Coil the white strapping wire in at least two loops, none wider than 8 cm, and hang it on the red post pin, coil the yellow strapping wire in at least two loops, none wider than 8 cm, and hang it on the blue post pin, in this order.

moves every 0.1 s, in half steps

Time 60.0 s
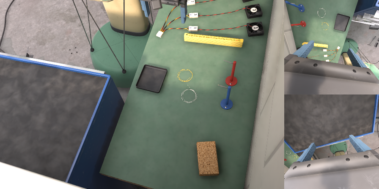C561 R332666386500600500407500537110e261632489 L489680412500600500407500537110e571642507

R498498504 L498496504500500500470
L502504498500496500500
L505518489500488500500
L510534479500478500500
L514548468500470500500
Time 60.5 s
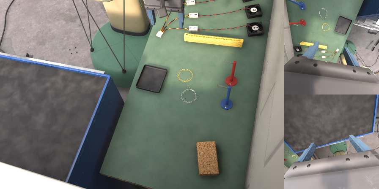C561 R332666386500600500407500537110e261632489 L490686408500600500403499525080e570643506

R498496502 L515556460500466500500
L515558460498464500500
L515558460498464498500
L518560462500464498500
L517558460498464500500
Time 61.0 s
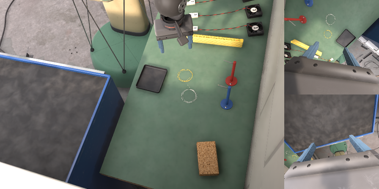C561 R332666386500600500407500537110e261632489 L495703395500600501400500491080e569643499

L515558460498464500500
L517562460498464500500e489512455
L517562460498464500500
L516564462500464500500
L516570464500464500500
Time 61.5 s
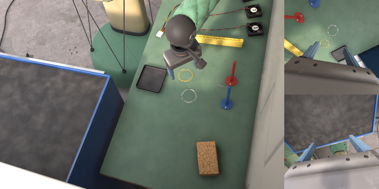C561 R331666386500600500407500537110e261631489 L500721384499600501410500457080e567646491

L513578470498468500500
L510582479498474498500
L505574487498480498500e493532461
L501558494498486500500e494526468
L502536500498492500500e497524476
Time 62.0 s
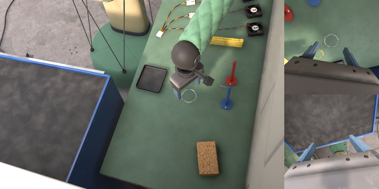C561 R332666385500600500407500537110e261632489 L502742378500600500420500440080e567653483

hold
hold
L498494502500500500500
L498496502
hold
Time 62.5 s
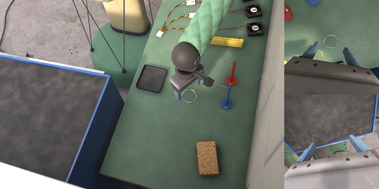C561 R331666386500600500407500537110e261631490 L502742378500600500421500439080e567654483

hold
hold
L501492506
L501492508
hold
hold
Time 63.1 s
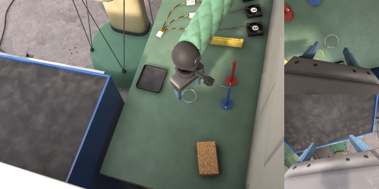C561 R332665386500600500407500537110e261631490 L502742379500600500421500439080e567653484

L500508500
L500524500
L502534500
L502532502
L500526504
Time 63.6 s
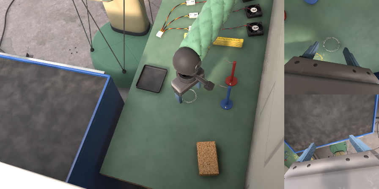C561 R332666385500600500407500537110e261631489 L502749378500600500421500439080e567657482

L498520504
L498512504
L500508504
L500504504
hold
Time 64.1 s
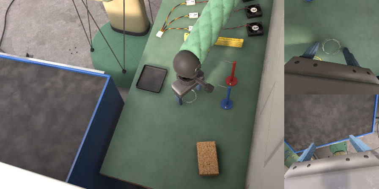C561 R331665386500600500407500537110e261631489 L502752378500600500421500439080e567659481

hold
R500498502 L500500504
L500498504
hold
hold
L500498502500500500465
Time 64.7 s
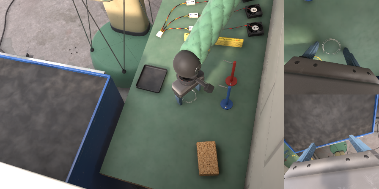C561 R332666386500600500407500537110e261631489 L502752378500600500421500439080e567659481

hold
hold
hold
L498498504500500500497
L498498504500500500490
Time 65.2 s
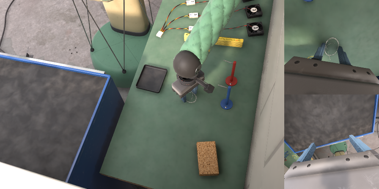C561 R332666386500600500407500537110e261631489 L502752378500600500421500439042e567659481

hold
L500498504500500500510
hold
hold
hold
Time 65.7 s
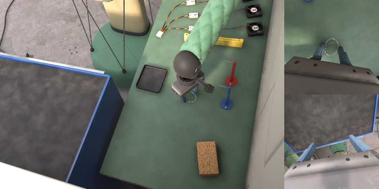C561 R332666386500600500407500537110e261631489 L502752378500600500421500439045e567659481

hold
hold
L500480504497500494500
L505464505497500488500
L510452513494500481500e482450498
L519450522491500473500e474432501
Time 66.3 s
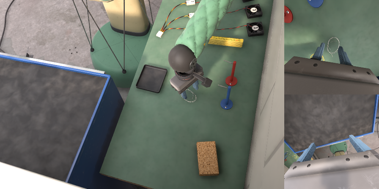C561 R332666385500600500407500537110e261632490 L504747379508600497421505439045e565652482

L523452527490500469500e470428502
L528456529490500465500
L530460529488500463500
L528460529488500465500
L528458531490500465500
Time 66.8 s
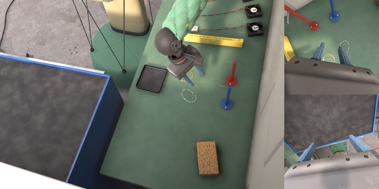C561 R332666386500600500407500537110e261632489 L512735387542590486426525437045e557631486

L528456531490500465500
L528454531488500463500
L526458529488500465500
L526458529490500465500
L529458527490500465500e450452484
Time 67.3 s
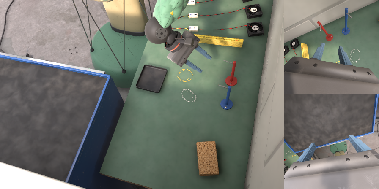C561 R332666386500600500407500537110e261632489 L519724394569569478437541434045e546614489

L534462516488500465500
L539468507488500465500
L538480501491500471500e489506471
L532488496494500481500e518534478
L520494498497500490500e518532482
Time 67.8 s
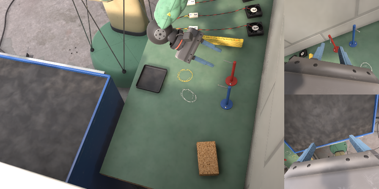C561 R332666385500600500407500537110e261632489 L529719395583548473449550430045e541609487

L506494501e504516481
Le498510482
L496494502
L496496500500500500511
L484494500503500506500
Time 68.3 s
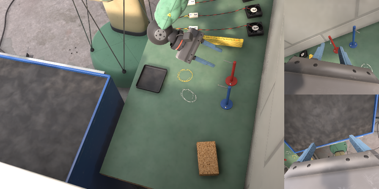C561 R331666386500600500407500537110e261632489 L529718394584548473449550430045e542610487

L470494498506500515500
L463498492507500523500
L458504487509500529500
L462512484510500533500
L468518482510500535500
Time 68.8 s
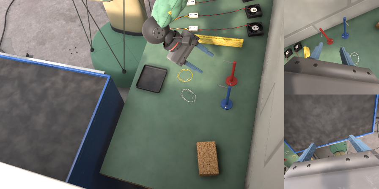C561 R332666386500600500407500537110e261632489 L519721391569569478437541434056e548617488

L472522481510500535500e533552486
L474524483510500535500e528552483
L474522483510500533500e530558480
L474522481510500535500e530564478
L474522481512500535500e530568478
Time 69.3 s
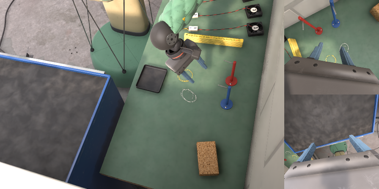C561 R332666386500600500407500537110e261632489 L511728385542590486426525437056e557630488

L472522481512500535500
L472522483510500533500
L474522483510500533500
L474530485510500533500
L477536489510500533500
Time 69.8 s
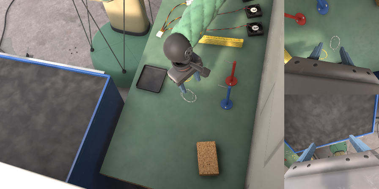C561 R332666386500600500407500537110e261632489 L505735380515599496421509439056e565649485

L481534494507500525500
L488530497504500518500
L492514501503500510500
hold
L498496504
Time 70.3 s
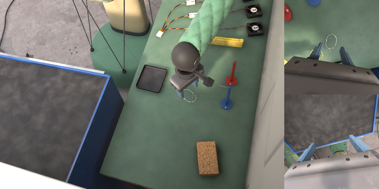C561 R332666386500600500407500537110e261632490 L502742378500600500421500439056e568659483

hold
L500500504500500500496
L501516506500494500500
L501532508498490500500
L501536506e498522482
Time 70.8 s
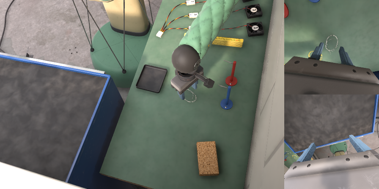C561 R332666386500600500407500537110e261632489 L502746379500600500423500436052e569660483

L500532504500498500500
L498524504
L498518504
L500506504
hold
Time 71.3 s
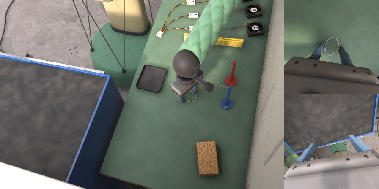C561 R332665386500600500407500537110e261632489 L502752379500600500424500435051e569663481

hold
hold
L500500504500500500488
hold
hold
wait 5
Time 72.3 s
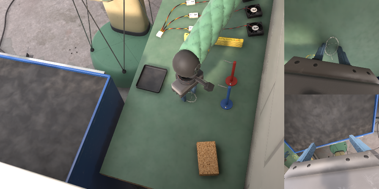C561 R332666386500600500407500537110e261632489 L502752379500600500424500435039e569663481

L500500504500500500497
hold
hold
hold
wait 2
L500484502498498496500
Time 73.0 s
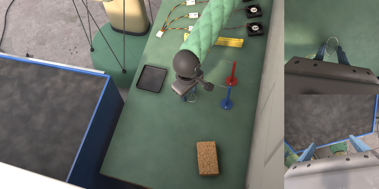C561 R332666386500600500407500537110e261632489 L502752379500600500424500435036e569663481

L502468504495496491500
L507458511490494485500
L514456518487492479500
L521460522485488474500
L523466525483488472500
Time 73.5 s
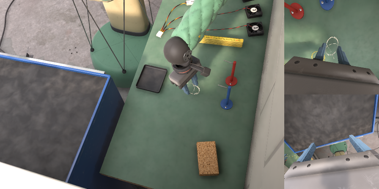C561 R331665386500600500407500537110e261632490 L506743382519598490430506429036e566649485

L523470525483488472500
L523470525483488472500e472440499
L523470527483488472500
L523468527483488472500
L521466528485488472500
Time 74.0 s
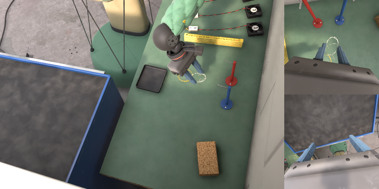C561 R332666386500600500407500537110e261632489 L512735389546586478441511420036e559631489

L521466528484488470500
L523468527483488472500
L524466529483486472500
L523466527482486470500e463464478
L525468523482488470500e460468472
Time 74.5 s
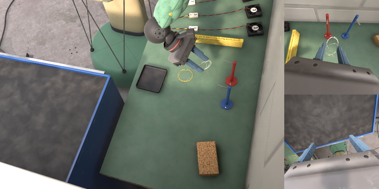C561 R332666386500600500407500537110e261632489 L519727395570566473455511411036e550619489

L532474514485488472500e466478468
L537480506485488474500e471488463
L534486500487490477500
L528490497490494485500
L516494498495496491500
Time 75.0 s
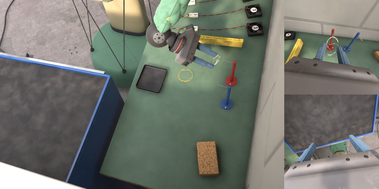C561 R332666385500600500407500537110e261632489 L527724396584548473465509407036e544614484

hold
hold
hold
L512500499
L525506493
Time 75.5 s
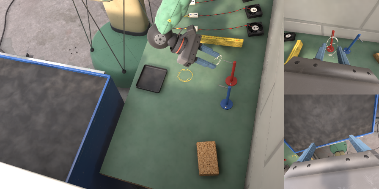C561 R331666386500600500407500537110e261632489 L529724395584547474466509407036e544615483

L531508492
L529508493e503512488
L522510495
L514512496
L506506499
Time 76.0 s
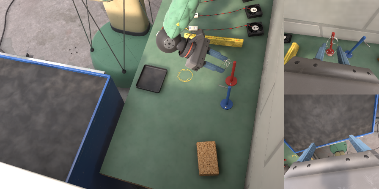C561 R332666386500600500407500537110e261632489 L536728393584547474466509407036e545616483

hold
hold
hold
L500496504500500500540
L500496502500500500540
L498496502500500500540
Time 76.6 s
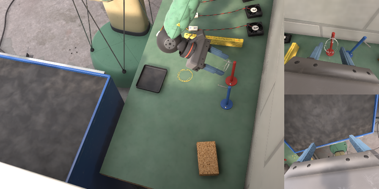C561 R332666386500600500407500537110e261632489 L536728393584547474466509407066e546617483

L498496502500500500524
hold
hold
hold
hold
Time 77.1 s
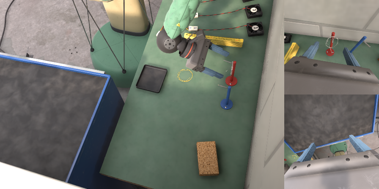C561 R332666386500600500407500537110e261632489 L536728393584547474466509407079e546617483

hold
hold
L483488508498500500492
L465480514500500502500
L452480518505502509500e498500496
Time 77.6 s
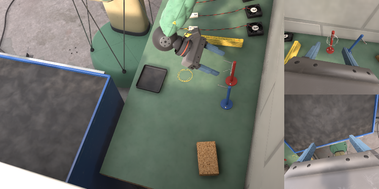C561 R332666386500600500407500537110e261632489 L531726394583549474465509407071e545616483

L448490516509504521500e509506505
L455500513509504527500e522518514
L465510512512504531500e530528515
L469514510514504533500e532534514
L469514508514504533500e532536512
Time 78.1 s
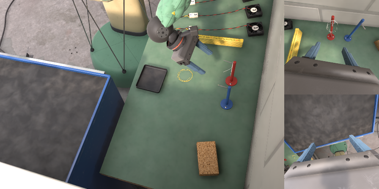C561 R332666386500600500407500537110e261632489 L520729397566572477459509409071e551619491

L467514508514504533500e533540510
L467512510512504531500e531540508
L469512510512504531500e531540504
L469512510514504533500e531544504
L469512510514504533500e530546502
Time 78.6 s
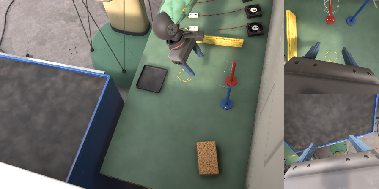C561 R332665386500600500407500537110e261632489 L512733398543589484453507412071e560628497

L469514510512504531500
L467512510512504531500
L467514510514506533500
L471518509514506533500
L473520509512504531500
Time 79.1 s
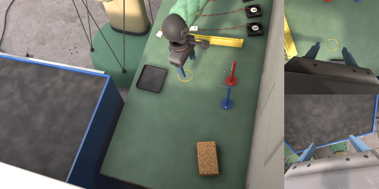C561 R332666386500600500407500537110e261632489 L503738401511599495448502415071e567639499

L479520509509502525500
L487518506506502517500
L492510503503502510500
hold
hold
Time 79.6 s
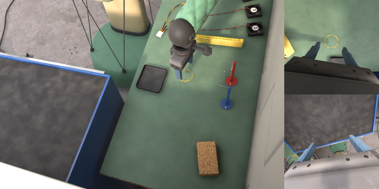C561 R332666386500600500407500537110e261632489 L500742401499600499446499416071e570645500

L500514504
L503532506
L502538504
L500532502
L498526502
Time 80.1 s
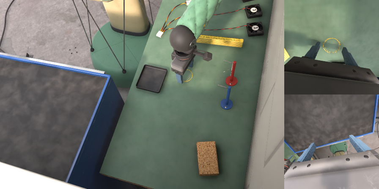C561 R332666386500600500407500537110e261632489 L501751401499600500446499416071e570648498

L498516502
L500506502
L500498504500500500500
hold
L498498502
L498498502500500500475
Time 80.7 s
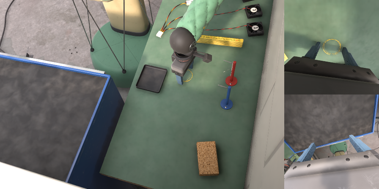C561 R332666386500600500407500537110e261632489 L501752401500600500446500416071e570649497

hold
hold
hold
hold
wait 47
L498496502
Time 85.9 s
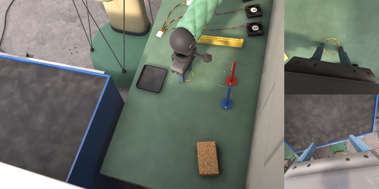C561 R332666386500600500407500537110e261632489 L501752401500600500446500416046e570649496

L498494502
L500490502
L500486502
hold
hold
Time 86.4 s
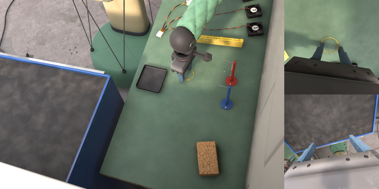C561 R332666386500600500407500537110e261632489 L501751401500600500446500416046e570648497

hold
L500496502
hold
L500494504500500500519
L501496506
L501496506
L503496508
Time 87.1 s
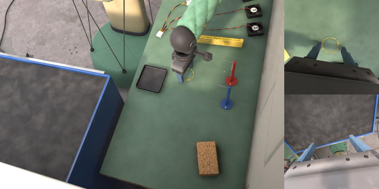C561 R332666386500600500407500537110e261632489 L501751402499600500446500416065e570648497

L503496508
L503498506
L502500504
L500504504
L498506504
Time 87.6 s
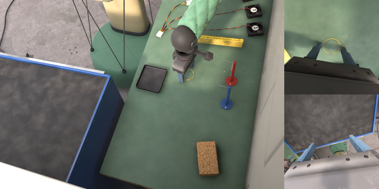C561 R332666386500600500407500537110e261632489 L502752403499600500446500416065e570647498

L498504502
L500502502
hold
hold
hold
L500498502500500500490
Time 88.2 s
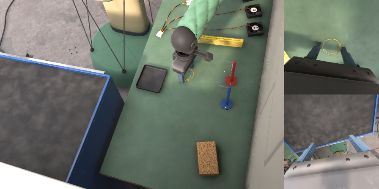C561 R332666386500600500407500537110e261632489 L502752403499600500446500416065e570648498

hold
hold
hold
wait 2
L500498504500500498491
hold
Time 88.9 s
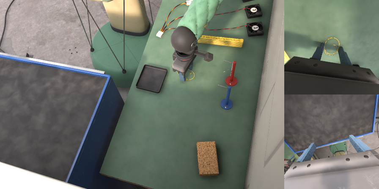C561 R332666386500600500407500537110e261632489 L502752403499600500446500416047e570648498

hold
hold
L498498502500500500500
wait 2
L500482502500500496500
L502464500497500490500
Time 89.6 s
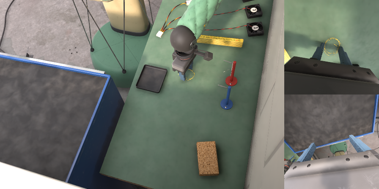C561 R332666386500600500407500537110e261632489 L502751402502600500446501416046e570647498

L507452487494500481500
L511452477491500473500e484490468
L516456466488500467500
L518458462488500465500
L519458459488500463500
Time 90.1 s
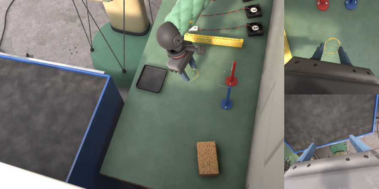C561 R332666386500600500407500537110e261632489 L505740395526596492447507415046e565641492

L517458460488500465500
L518458462488500465500e457466447
L518456462488500465500e447456444
L516456462490500465500
L517456460488500463500
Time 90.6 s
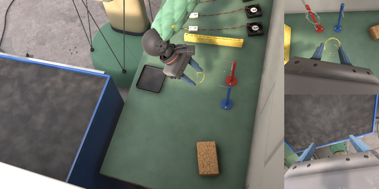C561 R331666386500600500407500537110e261632489 L511728382559578482452516414046e554630481

L517458460488502465500
L520458463488502465500
L527462469488500465500
L535468472488500465500
L536478482491500473500e455480463
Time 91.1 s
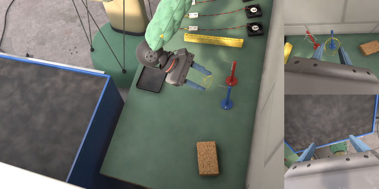C561 R332666386500600500407500537110e261631489 L519719372581553475458522412046e540619471

L531486490494500481500
L518490498497500488500
hold
hold
L498496502
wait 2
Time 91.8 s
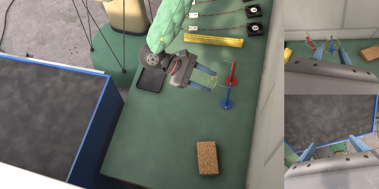C561 R332666386500600500407500537110e261631489 L522718371584547474460523412046e536616469

L512502499
L526510495
L531514492
L529514493
L520518496
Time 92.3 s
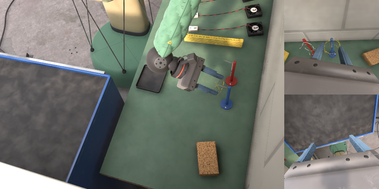C561 R332666386500600500407500537110e261631489 L529722369584547474460523411046e539619469

L508520499
L500520502e491518473
L495518505e489514473
L495508505
hold
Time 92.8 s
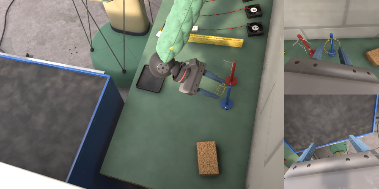C561 R332666386500600500407500537110e261632489 L529728369584547474460523412046e538622466

hold
L498496504498500500533
hold
hold
hold
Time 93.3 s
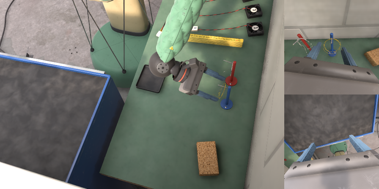C561 R332666386500600500407500537110e261632489 L529728369584547474460522411076e539622466

hold
hold
hold
hold
hold
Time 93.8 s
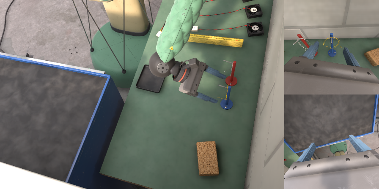C561 R332666386500600500407500537110e261632489 L529728369584547474460522411079e539622466

L498494502
L487488506
L471480511
L460474517
L454470518
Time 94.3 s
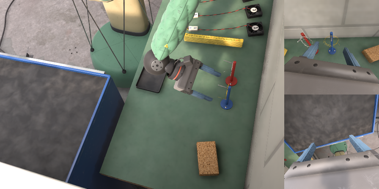C561 R332666386500600500407500537110e261632489 L524725371584547473459522411079e537620466

L450468518e472484483
L452470518e470484481
L457472515e476490483
L467478514e480494484
L483488510
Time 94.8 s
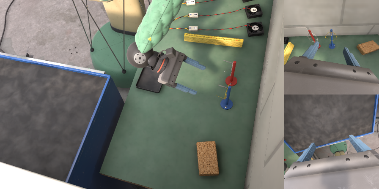C561 R332666386500600500407500537110e261632489 L512718374584547474460522411079e532615466

hold
hold
hold
hold
L498494502
hold
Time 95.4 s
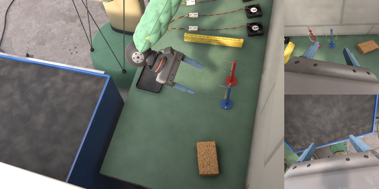C561 R332666386500600500407500537110e261632489 L511718374584547474460522411079e532615466

hold
hold
hold
hold
hold
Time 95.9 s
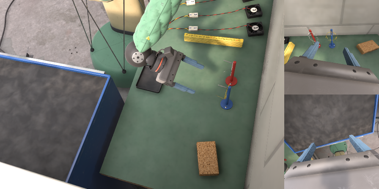C561 R332666386500600500407500537110e261632489 L511718374584547474460522411079e532615466

hold
hold
hold
hold
hold
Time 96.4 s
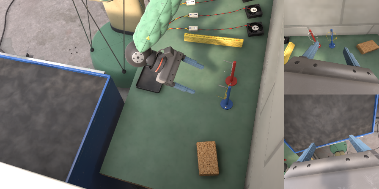C561 R332666386500600500407500537110e261632489 L511718374584547474460522411079e532615466

done
